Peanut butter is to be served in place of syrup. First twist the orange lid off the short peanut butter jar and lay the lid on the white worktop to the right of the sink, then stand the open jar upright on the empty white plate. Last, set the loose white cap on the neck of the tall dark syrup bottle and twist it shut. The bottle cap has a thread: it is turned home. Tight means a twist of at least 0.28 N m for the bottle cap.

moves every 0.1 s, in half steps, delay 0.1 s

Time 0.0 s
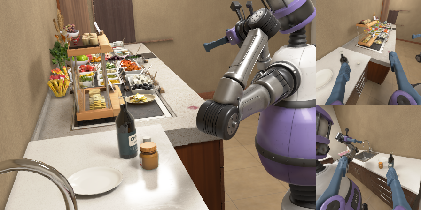C518 R585557673442507419428541556100e632630738 L545555582449529581576471558100e532596499

hold
R493510496502502500500 L494508501493504505500
R480526490504504503500 L484522501481508512500
R463546482505506503500 L467540501465514523500
R446566477507508504500 L451556500450522533500
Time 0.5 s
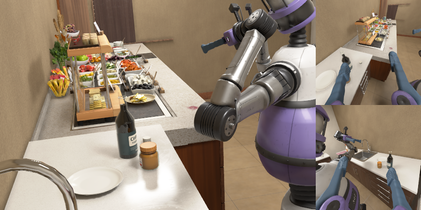C518 R582561672440508420428539558100e633632737 L542558583450534580580483557100e530598501

R436576473509508504500 L443564498441530539500
R435580470511510504500 L441570500439536540500
R435582468513510505500e501548464 L443570500439538538500e500540508
R435584470513510505500e502548462 L443570500439542537500e527528479
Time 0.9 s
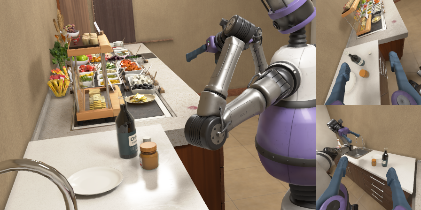C518 R569578665434512425431531565100e634641731 L530573583457554572590528533100e524608508

R435582468511510506500 L442570496442546535500e532518472
R435582470511510504500 L441568498442552533500e523508478
R435582470514510503500 L441568500445554529500e515502485
R434582472513510505500 L441570498448558526500e518488481
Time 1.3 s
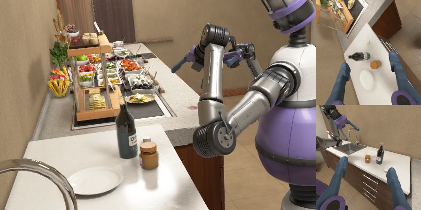C518 R554596658429515431435523572100e634651722 L517588583465574558582554481100e529613504

R435582470511510504500 L441568498448562524500e515474479
R433582470512512502500 L441568498451564521500e510460482
R432582472514510503500 L441568498454566517500
R432582472514510503500 L441568500456568513500
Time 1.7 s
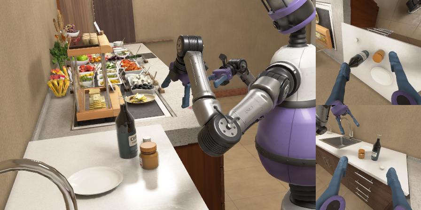C518 R540614651424519438440514579100e633658714 L504604582476588541551547428100e532608500

R432582472514510503500 L441566500459570510500
R433582470513510505500 L440564496460572506500e513330505
R431578469511510504500 L440564496463572503500
R427574467510508502500 L438566502465574499500
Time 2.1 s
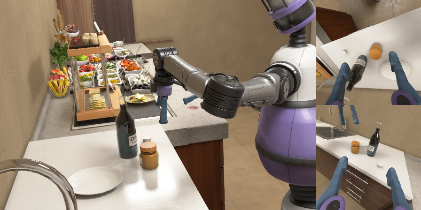C518 R525632644419522446445503583100e631663704 L492619581489597520501520402100e535580498

R424570462 L442562502472570496500
R425562460502502498500 L451554502477564493500
R436548464 L465544501483546494500
R452534474 L481534502492524498500
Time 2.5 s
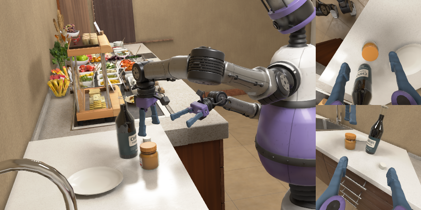C518 R509646635418524448447500585100e624664694 L480632581500600502454502411100e527562514

R472520486 L492526500
R489506494 L498524500500502500500
L500520502
hold
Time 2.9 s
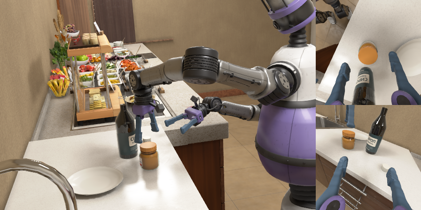C518 R504650632418524449447500585100e619663690 L479638581501600500448500415100e523562518

hold
hold
hold
L500502500500500500490
L500514500
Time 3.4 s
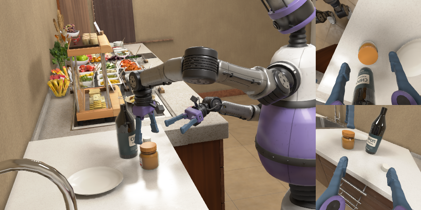C518 R504650633418524449447500585100e619663690 L478639581500600500448500415100e523562518

L500526500
L500532500
L500532500
L500528500
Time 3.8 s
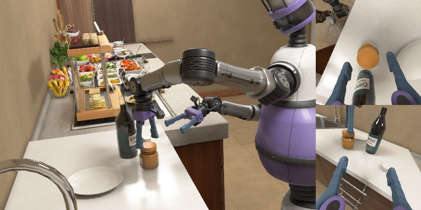C518 R504650633418524449447500585100e619663690 L478645581500600500448500415090e522563519

L500520500
L500512500
hold
hold
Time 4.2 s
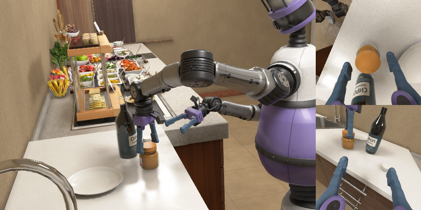C518 R504650633418524449447500585100e619663690 L478648581500600500448500415090e521565520

L500500500500500502460
L500500500500500502460
L500498500500500500460
L500498500500500500460
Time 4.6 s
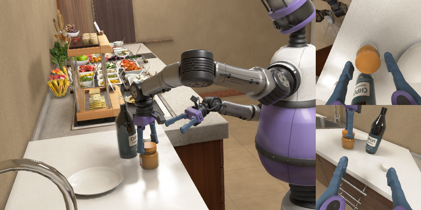C518 R504650633418524449447500585100e619663690 L478648581500600500448500415068e521564520

L500500500500500500460
L500500500500500500490
L500500500500500500490
L500500500500500500490
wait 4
L500482502500506500500
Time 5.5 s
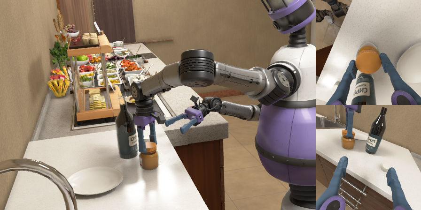C518 R504650633418524449447500585100e619663690 L479648581500600499448499415058e521564520

L501464504500512500500
L504454519502518500500
L512456539502522500500
L522472570500526500500
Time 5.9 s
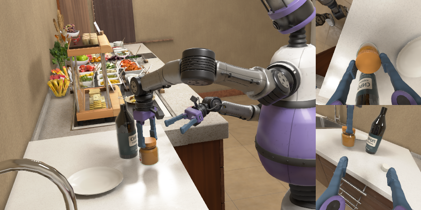C518 R504650633418524449447500585100e619663690 L479641584500600500439500421058e522561521

R500500502 L530490594500530500500
L534500605500532500500
L534502605500532500500
L534502603500530500500e476494585
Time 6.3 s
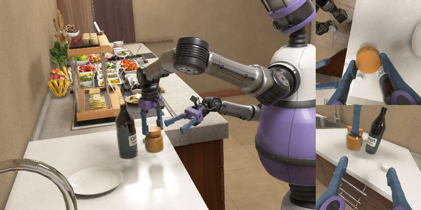C518 R504650633418524449447500585100e619663690 L485640602500600500425500434058e518556534

L531502598502528500500e475512572
L525502579502522498500e480516555
L518500553502516500500
L509498526502508500500
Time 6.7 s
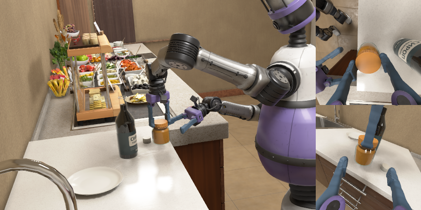C518 R504650633418524449447500585100e619663690 L491641622500600499413500451058e513557551

hold
R500500498
hold
hold
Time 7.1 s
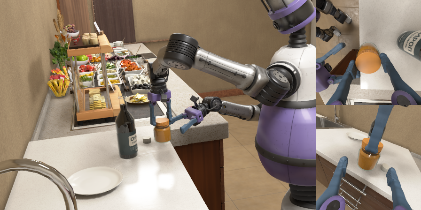C518 R504650633418524449447500585100e619663690 L492641626500600500411500455058e512557553

hold
R487504491
R471506482
R457508473e462478484
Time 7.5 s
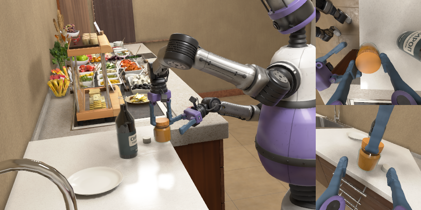C518 R501651631418524449447500585100e617662688 L492641626500600500411500454058e512557553

R451512470e454468495
R459510473e456466503
R468508479e464470505
R475506485e473474503
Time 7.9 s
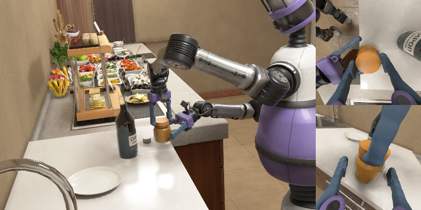C518 R492653625418524449447500585100e609657688 L492641626500600500411500454058e512557553

R478506487e478478499
Re488488498
hold
R500498500
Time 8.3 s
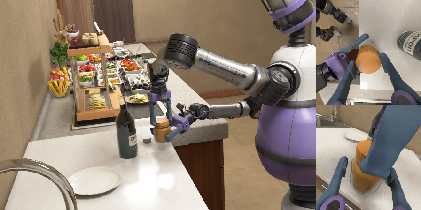C518 R488654623418524449447500585100e605652688 L492641626500600500411500454058e512557553

R500500500500500500460
R500500500500500500460
R500500500500500500460
R500500500500500500460
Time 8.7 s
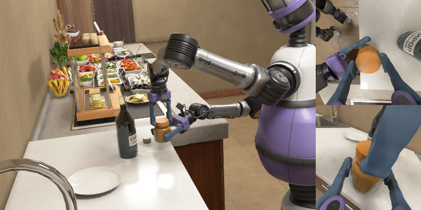C518 R488654623418524449447500585072e605652688 L492641626500600501411500454058e512557553

R500500502500502500490
R500500502500502500490
R500500500500500500490
hold
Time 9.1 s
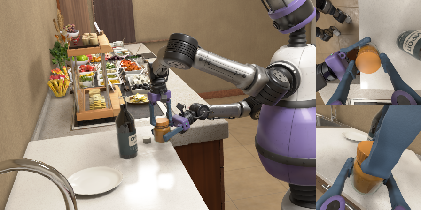C518 R488654623418524449447500585072e605652687 L492641626500600501411500455058e512557553

hold
R500498502
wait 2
L500496498498454500500
L500496498498410500500e502500502
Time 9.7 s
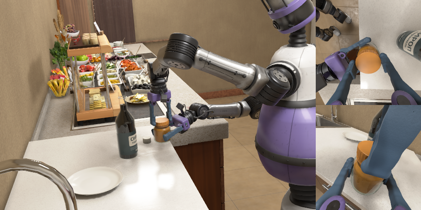C518 R489654623418525448447500585072e605652687 L492641626500600500412500452058e512557553

L500496502500386500500
L500500498498382500500e505488507
R500500500 L500496498498386500500e503492505
L502498498498390500500e502496502
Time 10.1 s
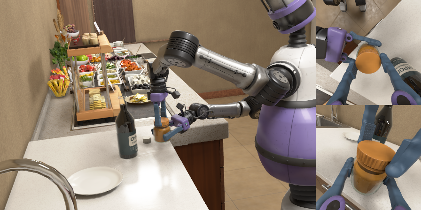C518 R488654623418524449447500585072e604652688 L492641626500600500475500403058e513556554

L500498498498392500500e500500500
L500496498498392500500e500500500
L500496498500392500500
L500496500498392500500e502498500
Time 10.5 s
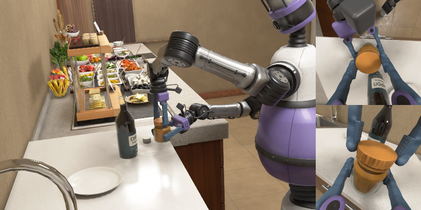C518 R488654623418524449447500585072e605652687 L492641626500600500554500416058e513556554

L500496500498392500500e500500502
L500496498498390502500e498502500
L500496498498392502500
L500496498498392500500e500500500
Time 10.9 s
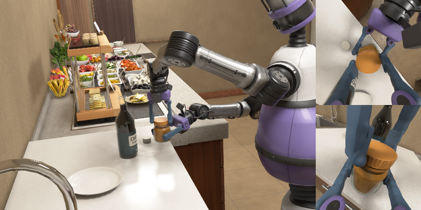C518 R488654623418524449447500585072e605652687 L492640626500600500598500483058e513555554

L500496500498392500500
L500496500498392500500e500502500
L500496500498392502500
L500496498498392502500e502496502
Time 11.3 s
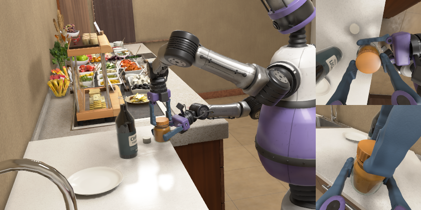C518 R488654623418524449447500585072e605652687 L492640626501600500580499560058e513555554

L500496498498392502500e500500500
L500496498498392500500e498502500
L500496498498392500500e500498502
L500496500498390500500e503492505
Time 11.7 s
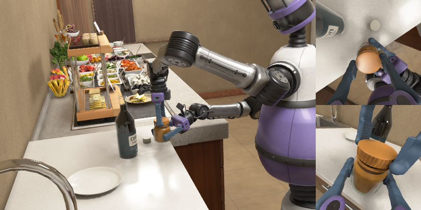C518 R488654623418524449447501585072e605652687 L492640626500600501511499599058e513555554

L500496498498392502500e501498504
L500496500496392501500e501498504
L500496498498392500500e500500502
L500496498498400500500
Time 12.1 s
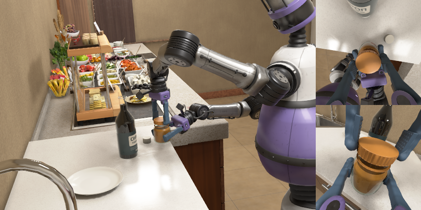C518 R488655623418525449447500585072e605652687 L492640626500600500434500575058e513555554

R500494498500500502500 L500496498500438500500
L500492500500478500500
L500490500
L502490500
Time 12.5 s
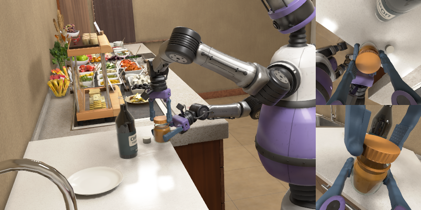C518 R488654623417524449448500585072e605652687 L492638626500600500411500546058e514553555

L502494500
hold
hold
L501488486500502500500
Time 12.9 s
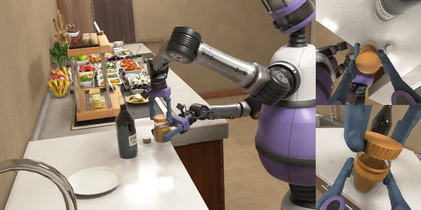C518 R488654623417524449448500585072e605652687 L492637626500600500411500546058e515552554

L501478465500506500500e505502458
L501484435500508500500
L500498412500510500500
L500512402498512500500
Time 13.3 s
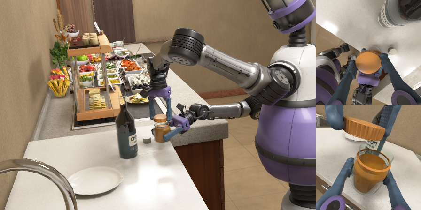C518 R488654623417524449447500585072e605652687 L492634615500600500413499550058e516553546

L500524400498514500500
L501540406498514500500e516550411
L502552413498514500500e517558418
L499560414500512500500
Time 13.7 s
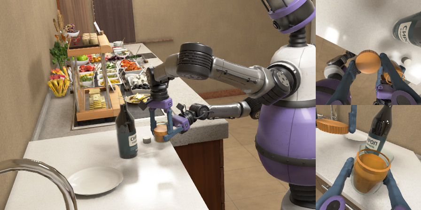C518 R488654623417524449447500585072e605652687 L492641594500600500419500559058e520560525

L501562416500512500500
L500562418498512500500
L499560424498512502500
L500560449498508502500
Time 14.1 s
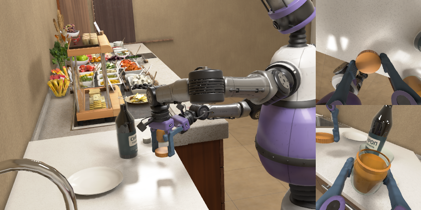C518 R488654623417524449447500585072e605653687 L492655576500600500425500566058e526575509

L501556474498504500500
L500542490
L501526496
L500512500
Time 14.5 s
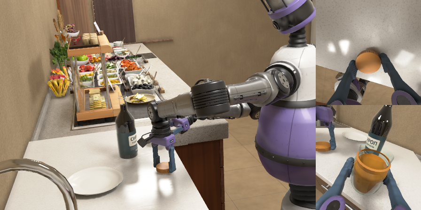C518 R488654623417524449448500585072e605653687 L492666570501600499427501568058e528582504

hold
hold
hold
L500498500500498500500
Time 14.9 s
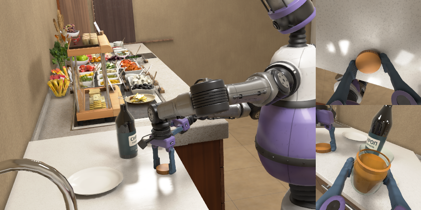C518 R488654623417524449447500585072e605653687 L492667570500600499427501568058e527582505

hold
L500498500
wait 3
L502502500500502500523
hold
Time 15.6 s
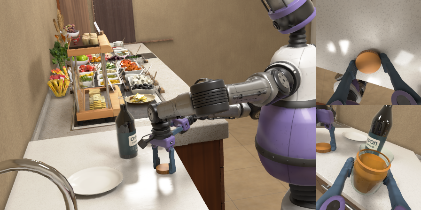C518 R488654623417524449447500585072e605653687 L492666570500600499426501568058e527582505

hold
hold
hold
hold
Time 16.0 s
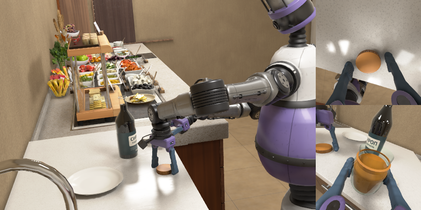C518 R488654623417524449447500585072e605653687 L492667570500600499427501568081e527582505

L500480500502502500510
L502458502502506502500
L505446513509520508500
L508440528516538513500
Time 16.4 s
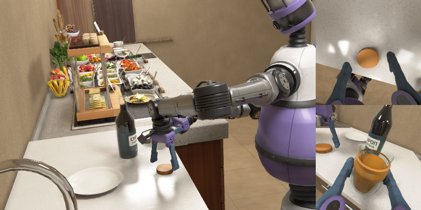C518 R488654623417524449447500585072e605653687 L493661571499600501430498571091e529584503

L512448541523556519500
L513458548523568527500
L514464550524572533500e529592490
L516462552521570539500
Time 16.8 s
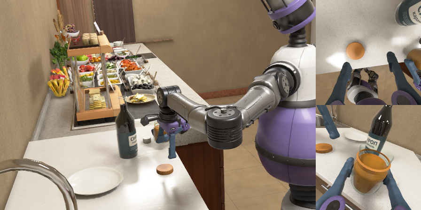C518 R488654623417524449447500585072e605653687 L495650580486597521469476592091e535601497

L516462552518568542500
L516460552517568546500
L516460552514564552500
L516460552511560555500
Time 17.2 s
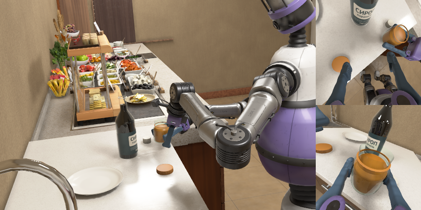C518 R488654623417524449447500585072e605653687 L498641592472585544529464589091e541615496

L514464552508558559500e519528498
L512468551507554563500e519524498
L508476551506548560500
L502486549503540554500
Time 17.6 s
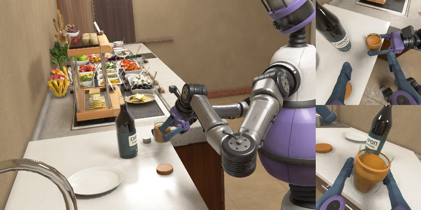C518 R488654623417524449447500585072e605653687 L501634603460567563575484564091e545622496

L495500544501524533500
L491510535e466456507
L488514530500500500500e458434506
L488516528498500498500e458448514
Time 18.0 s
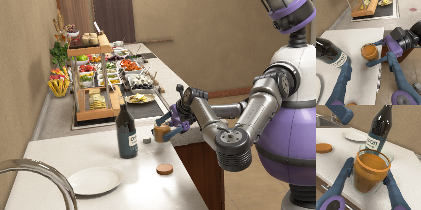C518 R488654623417524449448500585072e605653687 L499635613457558569585500552091e538613497

L484522529498500498500e468508528
L473534539498498498500
L471544549
L478540547498502500500
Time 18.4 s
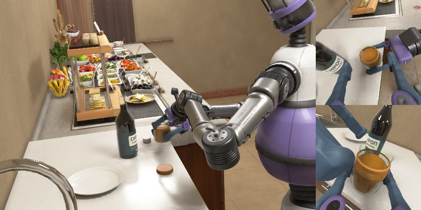C518 R488654623417524449448500585072e605653687 L494642622458559568585500553091e532625507

L483530535
L487522526
L490516518500498500460
L494508509500500500460
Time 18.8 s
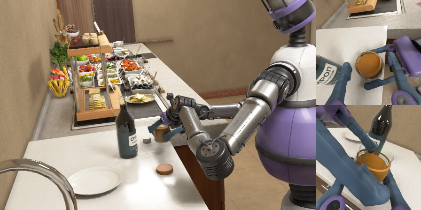C518 R488654623417524449448500585072e605653687 L491647628458560568585500552091e530633514

L498502502500500500460
L500500500500500500460
L500498500500500500490
L500500500500500500490
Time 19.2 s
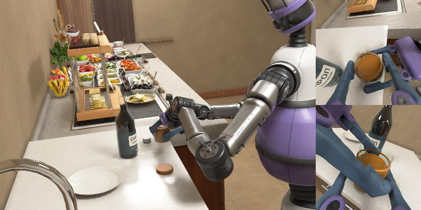C518 R488654623417524449447500585072e605652687 L490648628458560568585500552070e530634515

L500500500500500500490
hold
hold
hold
hold
R502498500500500500528
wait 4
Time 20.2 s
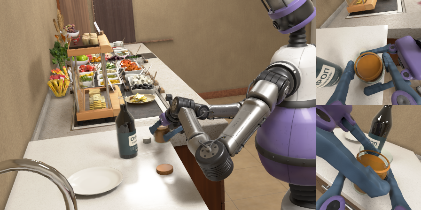C518 R488654623417524449447500585089e605652687 L490648628458560568585500552070e530634515

hold
R505500503 L497494493500498500500
R516496510 L488490481500494500500
R532490521 L480488467500492500500
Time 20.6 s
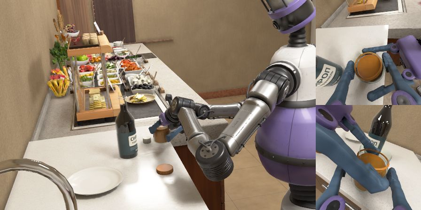C518 R489654624417524449447500585100e605653687 L490648627458560568585500553070e530634515

R552484533 L476488456498490500500
R564478538 L477486444498486500500
R564474538 L480488430498484498500
R560472535 L484494421498482498500
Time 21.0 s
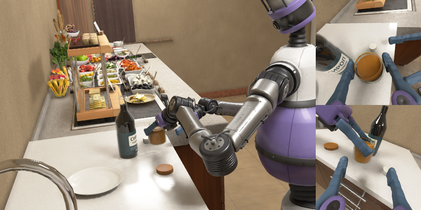C518 R501650631417524449448500585100e614657694 L485645617452561563580500561070e532626507

R549476530 L486496430498484500500
R538478524 L489494447498488500500e527464469
R531480519 L485496452498488500500e539532481
R529480518 L482496447498488500500e548564487
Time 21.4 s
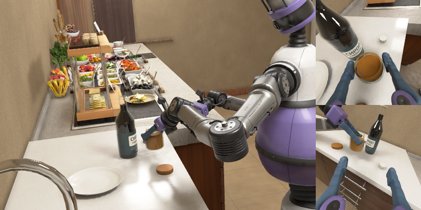C518 R511645637417524449448500585100e622660701 L482644603447562557573499568070e538610496

R529482518 L469496434498484500500
R527484516 L451496420500478500500
R516490510 L433498421500476500500
R505496503 L421498429498476502500
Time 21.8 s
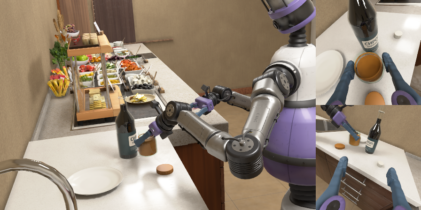C518 R517641641417524449448500585100e626660705 L473644588440563550563499577070e548622494

L415498436500476502500e487490503
L415498438500476502500
L414496439500476502500
L412496439502476502500
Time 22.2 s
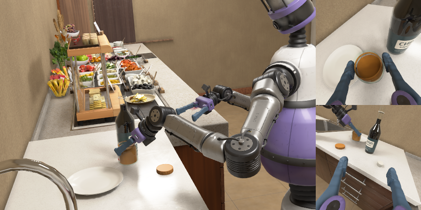C518 R517641641417524449448500585100e626660705 L455644574432563538549500587070e547622494

L412498439502478502500e472470507
L414498441502478502500
L421500447502478502500
L430508451501482504500
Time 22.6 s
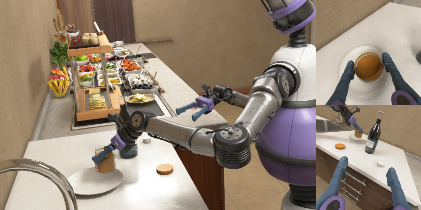C518 R517641641417524449448500585100e626660705 L436644561426561527533500594070e541615496

L456524466499488504500
L482540486
L496538499e496516507
L500526502
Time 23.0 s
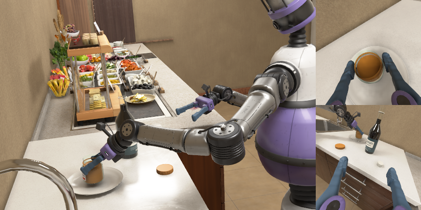C518 R517641641417524449447500585100e626660705 L428651555423560521526500596070e537613498

R502500500 L502510500
hold
L502502500
hold
hold
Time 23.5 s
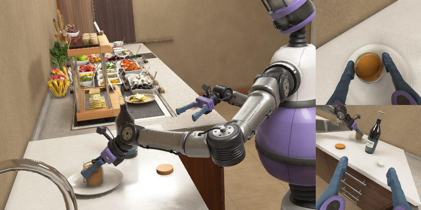C518 R517641641417524449447500585100e627660705 L428653555423560521527500596070e537614499

L500498500
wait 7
L500500500500500500530
hold
hold
hold
hold
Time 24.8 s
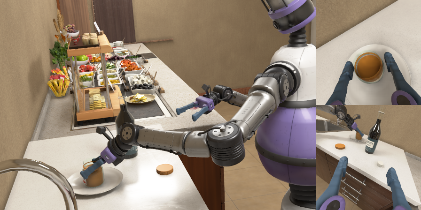C518 R517641641417524449447500585100e627660705 L428653555423560521526500596100e536614499

hold
hold
hold
L517490495
L536476493e527490477
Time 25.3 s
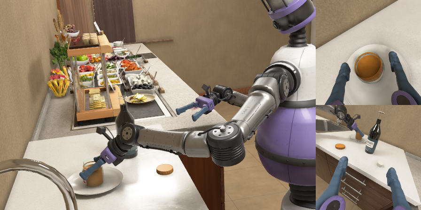C518 R517641641417524449447500585100e627660705 L429652555423560521526500596100e538613497

L560460498e549540479
L577456504500502498500e558566485
L581468531500506498500e545548491
L576488565500512500500e521520496
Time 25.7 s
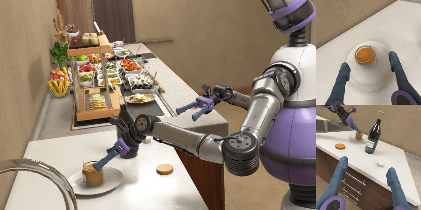C518 R517641641417524449447500585100e627660705 L442645555423560522528500596100e546620494

L572498584498514500500
L572502588498514498500
L572502588500514498500
L572504586500514498500e478486506
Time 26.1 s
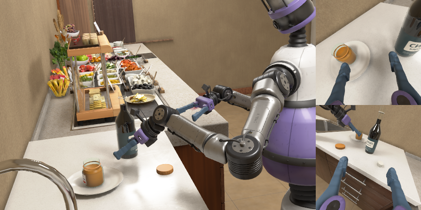C518 R517641641417524449447500585100e627660705 L458644573426561529537501593100e548623494

L572504586500514498500e467472510
L572504588500514498500
L570502588500514498500
L566504587500514498476e461532541
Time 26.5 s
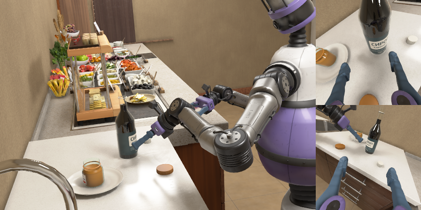C518 R517641641417524449448500585100e626660705 L474645592430562536546501589100e541618497

L554504593500514498500
L539506598497514495500
L519508586483514482500e450578612
L504510570470514469500e437546626
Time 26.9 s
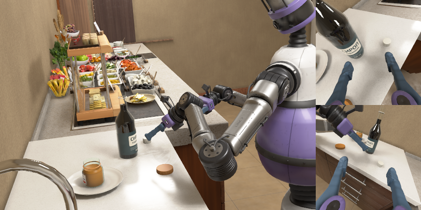C518 R517641641417524449448500585100e626660705 L485646612436565540554501584076e532632511

L493508564463516462500e431516635
L483508562461518459500e434490633
L476506565462518457500e436460624
L473506564464518456500e440434614
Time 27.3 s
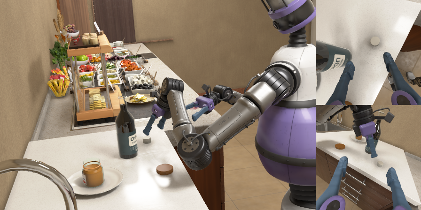C518 R517641641417524449448500585100e627660705 L482649626463590524565507575076e518637540

L469504559466516458500e452424606
L471506553471516461500e464424603
L478510538479512471500e482448576
L485516521489506483500e495476544
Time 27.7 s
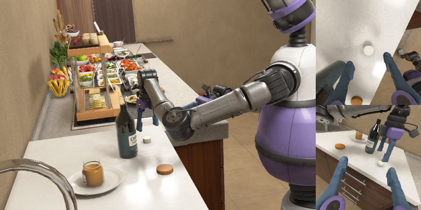C518 R517641641417524449448500585100e627660705 L476651640497600501577501564076e507619568

L492524511e497488514
L497526504e498496498
L498518500
hold
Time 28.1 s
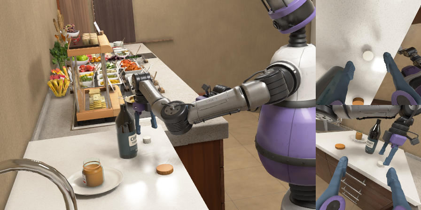C518 R517641641417524449448500585100e627660705 L475655641500600500577500564076e506618570

hold
hold
hold
L500518500500500500484
L500534500
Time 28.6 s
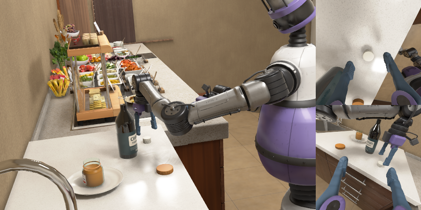C518 R517641641417524449447500585100e627660705 L475656641499600500577500564076e507618570

L498540500
L498538500
L500534500
L500524500
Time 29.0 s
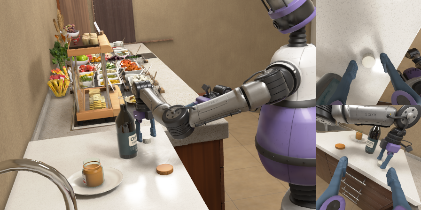C518 R517641641417524449447500585100e627660705 L475664641500600500577500564060e508621569

L500512500
L500504500
hold
L500500500500500500460
L500500500500500500460
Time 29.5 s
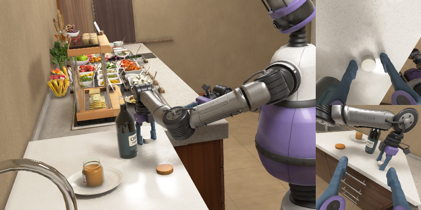C518 R517641641417524449447500585100e627660705 L475667641499600500577500564060e508622569

L500500500500500500460
L500500500500500500460
L500500500500500500490
L500500500500500500490
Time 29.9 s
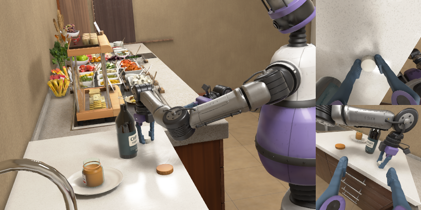C518 R517641641417524449447500585100e627660705 L475667641500600500577500564032e508622569

L500500500500500500490
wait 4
L500480500
L500458500
L498432498500496500500
L497412495500488500500e485454501
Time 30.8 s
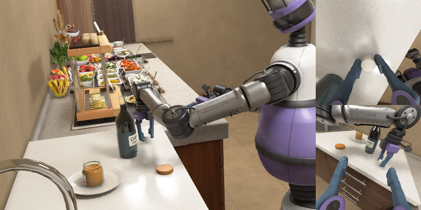C518 R517641641417524449447500585100e627660705 L475662641499600500577500564032e507621569

L494400491500456500500e480424490
L493398486502424502500e482414480
L490398482504408503500e486412479
L490400482504406503500e491412482
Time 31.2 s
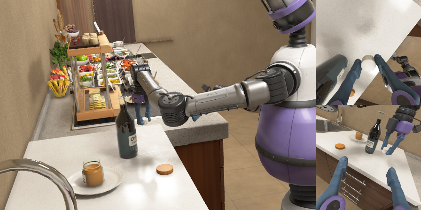C518 R517641641417524449447500585100e627660705 L474642639498600501553501585032e504606567

Re500498500 L488400479504406501500e497414483
L490400480506406501500e504418482
L490402480505404503500e506422489
L488402481505406503500e512422492
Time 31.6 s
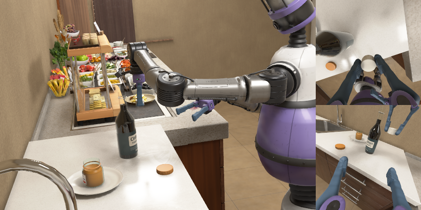C518 R517641641417524449447500585100e626660705 L471619635495600502484497599032e503587563

L486404479508406502500e514426493
L484412470510404502500e517432485
L477432454510404502500e513452474
L467454440510404500500
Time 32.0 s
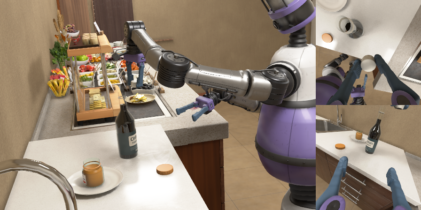C518 R517641641417524449447500585100e626660705 L468598629491600503423491563032e506571560

L460480428510406500500
L458498424510414500500
L468508438508436502500
L479514461506458501500
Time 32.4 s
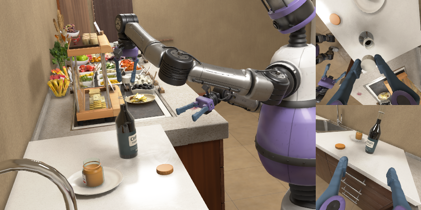C518 R517641641417524449447500585100e627660705 L460593614488599504401489497032e507569551

L490520482502478500500
L497524493
L500516498
hold
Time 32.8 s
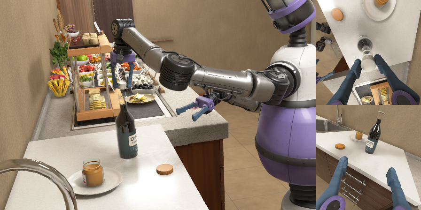C518 R517641641417524449447500585100e627660705 L458597609487599504403488477032e508572546

hold
hold
hold
L500502502
L500506502
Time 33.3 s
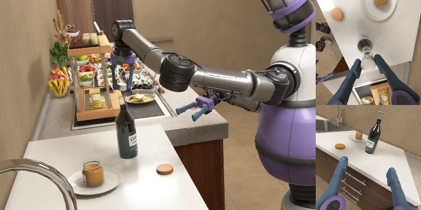C518 R517641641417524449447500585100e627660705 L458597609487599504403488477032e508572545

L500510500
L500512498
L500508500
L498506502
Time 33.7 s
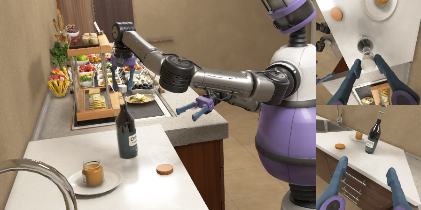C518 R517641641417524449447500585100e627660705 L458599609487599504403488477032e507573545

L496504501
L496504501
L496504501
L498504502499500496500
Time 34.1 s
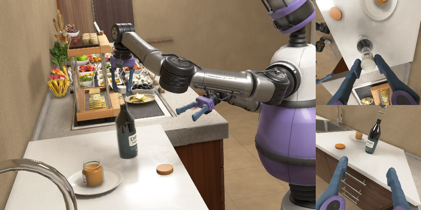C518 R517641641417524449447500585100e627660705 L457600609487599504403488477032e507573545

L500508502498500489500
L500510500495500485500
L498510500493500482500
L500510500495500487500
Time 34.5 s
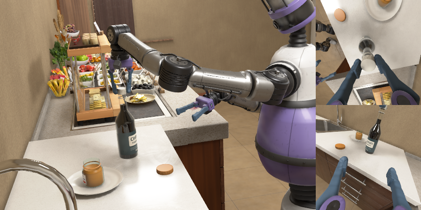C518 R517641641417524449448500585100e627660705 L457602609496600502403497477032e507573549

L500512500
hold
hold
hold
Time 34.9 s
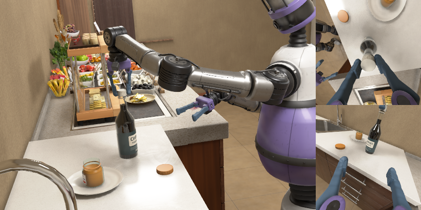C518 R517641641417524449447500585100e627660705 L457603609500600500403500478032e506574551

L498504500500514500500
L498510500500550502500
L498516500500580502500
L498522500498592500500
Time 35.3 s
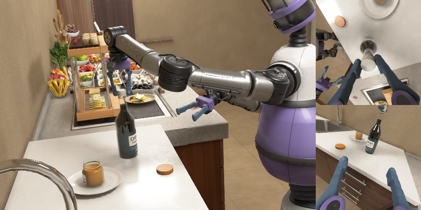C518 R518640641417524449447500585100e627660705 L457603609500600501400500502032e506574551

L498528500498594500500
L498534500500594500500
L498538500500594500500
L496544499498594500500
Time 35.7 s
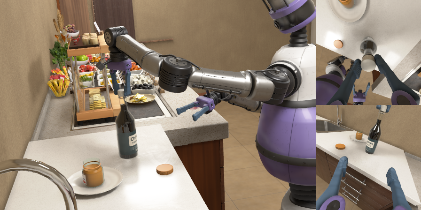C518 R518640641417524449447500585100e627660705 L457603609500600501425499566032e506575551

L494548499498594500500
L494548499498594498500
L494550499498594498500
L494550499498594498500
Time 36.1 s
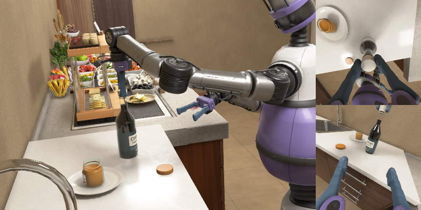C518 R518640641417524449447500585100e627660705 L457603609499600501486499599032e506576551

L494552499496594497500
L494552499496594497500
L496552499496594497500
L494552499496594497500
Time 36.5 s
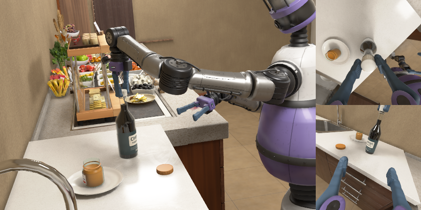C518 R518640641417524449447500585100e627660705 L457604609498600501553500585032e505577551

L494552499497594495500
L494552499495594497500
L494550499495594497500
L496550499495594497500
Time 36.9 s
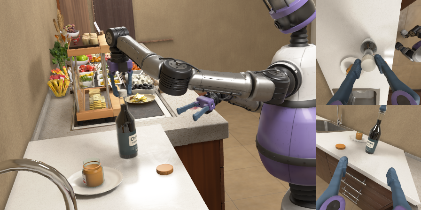C518 R518640641417524449447500585100e627660705 L457604609498600502598502522032e505577551

L496550499496594497500
L495550497496594497500
L494550499495586497500
L494550499495570497500
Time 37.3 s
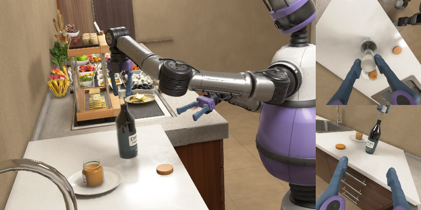C518 R518640641417524449447500585100e627660705 L457604609498600502592502462032e505578551

L494550499496556497500
L494550499496550497500
L494550499496548497500
L496550499496548497500
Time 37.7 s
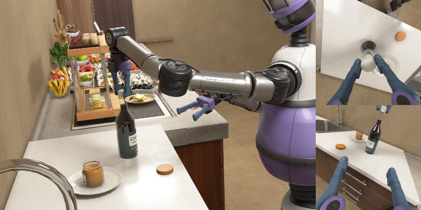C518 R518640641417524449447500585100e627660705 L457604609499600502569502427032e505578551

L496552499496550497500
L494550499496550497500
L494550499496550497500
L495550497496550497500
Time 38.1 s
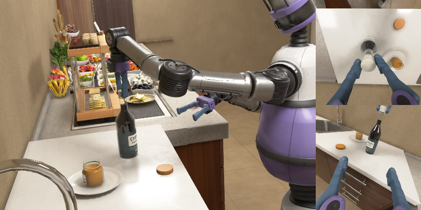C518 R518640641417524449447500585100e627660705 L457604610498600502534502406032e505578551

L495550495495542497500
L492550490495522497500
hold
L492548490
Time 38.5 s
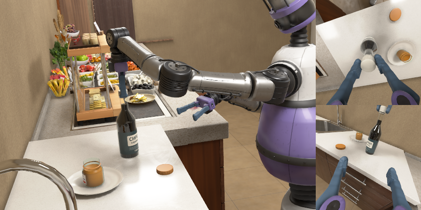C518 R518640641417524449447500585100e627660705 L458604610498600502517502401032e505579551

hold
L491550492495504497500
L491550492495510497500
L491550492495514497500
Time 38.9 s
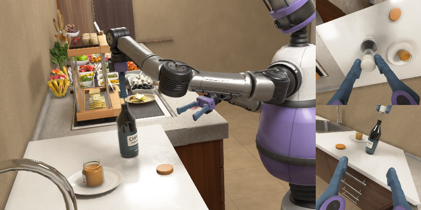C518 R518640641417524449447500585100e627660705 L458604610498600502515502401032e505579551

L492552490495516497500
L491552492495516495500
L489552492495512495500
L489552492495510497500
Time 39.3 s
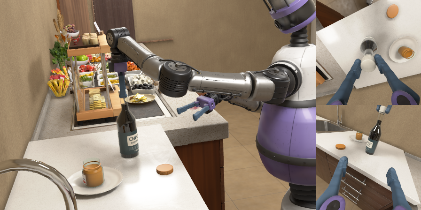C518 R518640641417524449447500585100e627660705 L458604610498600502505502400032e505579551

L489552492495508497500
L489552492495508497500
hold
L489552492497506495500
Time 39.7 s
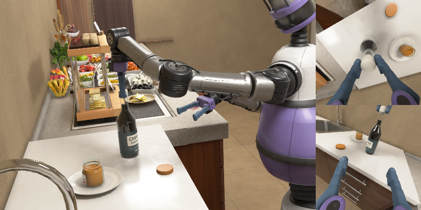C518 R518640641417524449447500585100e627660705 L458604610498600502501502400032e505579551

hold
L489552492495504497500
hold
hold
L489552492495506495500
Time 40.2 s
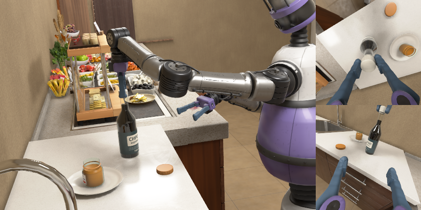C518 R518640641417524449447500585100e627660705 L458605610498600502499502400032e505579551

L489552492495516497500
L489552492495524497500
L489552492495526497500
L489554492495522497500
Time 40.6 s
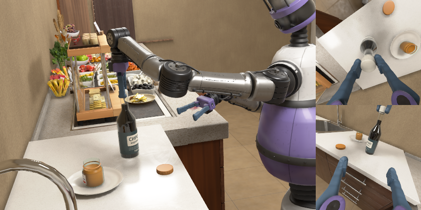C518 R518640641417524449447500585100e627660705 L458605610498600502491502400032e505579551

L489554492495514495500
hold
hold
hold
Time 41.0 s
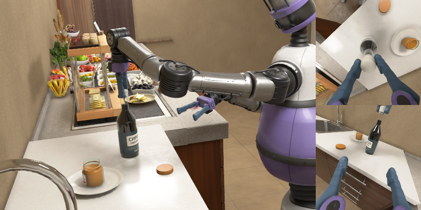C518 R518640641417524449447500585100e627660705 L458605610498600502481501402032e505579551

L487552493496504497500
L487552493496512497500
L487554493496518497500
L489554494495518497500
L489554496495520497500
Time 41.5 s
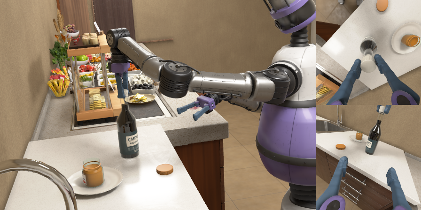C518 R518640641417524449447500585100e627660705 L458605610498600502474501403032e505579551

L489554496495520497500
L489554496497518495500
hold
L490552498496506497500
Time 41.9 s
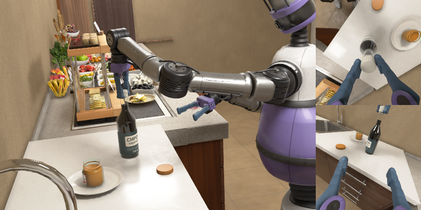C518 R518640641417524449447500585100e627660705 L458605609498600502464501407032e505579551

hold
L490508500500500498500
hold
hold
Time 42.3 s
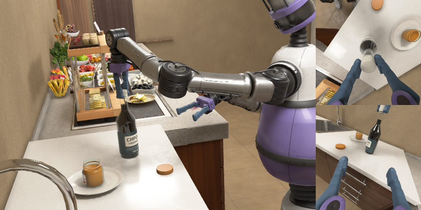C518 R517641641417524449448500585100e627660705 L457605609499600502464501407032e505579551

hold
hold
L496502499
hold
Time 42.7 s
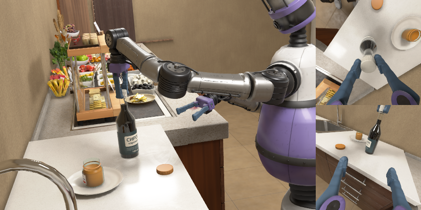C518 R517640641417524449447500585100e626660705 L457605609499600502464501407032e505579551

hold
hold
L500502502500500500540
L500502502500500500540
L498502500500500500540
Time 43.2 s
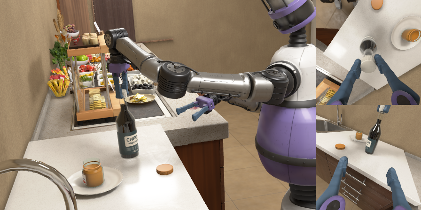C518 R517640641417524449447500585100e626660705 L457605610499600502464501407032e505579551

L498502500500500500540
L500502500500500500522
hold
hold
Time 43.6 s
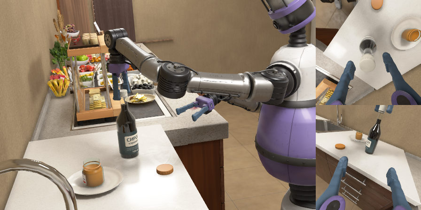C518 R517641641417524449447500585100e626660705 L457605609499600502464501407076e505579551

L500492500501500504500
L502478498502500509524e508480483
L509466496505494513500e510476471
L515460495509486518500
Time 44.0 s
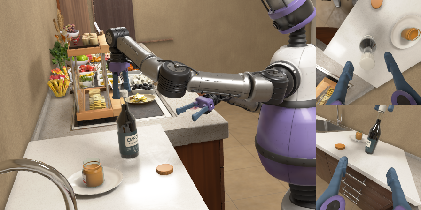C518 R517641641417524449447500585100e627660705 L457603609496600503464501407090e506577550

L526468491512468519500
L540482486518446520500
L549490479525432519500
L553494478529428516500
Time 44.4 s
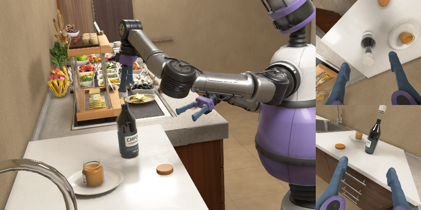C518 R517641641417524449447500585100e626660705 L463596607480598509487506401100e508576539

L553494480532432515500
L551494482532436513500
L542494486529448510500
L529498490521464506500
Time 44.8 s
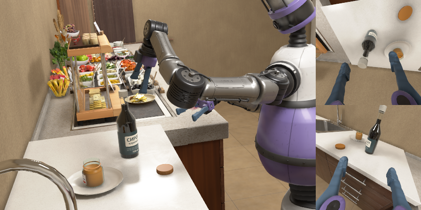C518 R517641641417524449447500585100e626660705 L474595603461591516535530411100e513580525

L515500495514480503500
hold
hold
hold
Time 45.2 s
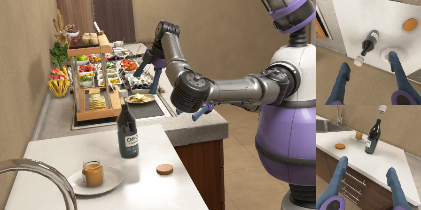C518 R517641641417524449447500585100e626660705 L479594602454587518549541423100e515581521

hold
L500500498
hold
L500500500
hold
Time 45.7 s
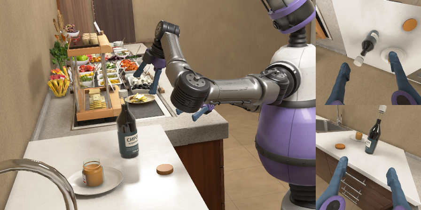C518 R517641641417524449447500585100e626660705 L479594601455587518549541423100e515581521

hold
hold
hold
hold
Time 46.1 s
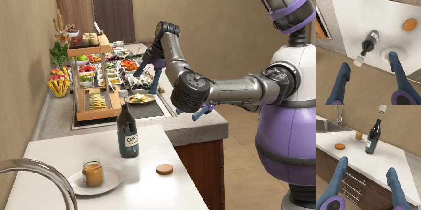C518 R517641641417524449447500585100e626660705 L479594601455587518548541423100e515581521

hold
hold
hold
hold
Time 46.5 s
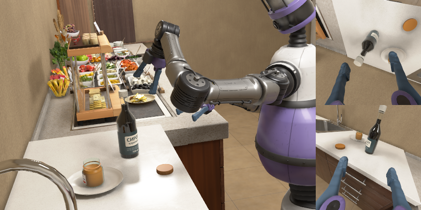C518 R517641641417524449447500585100e627660705 L479594602455587518548541423100e515581521

done
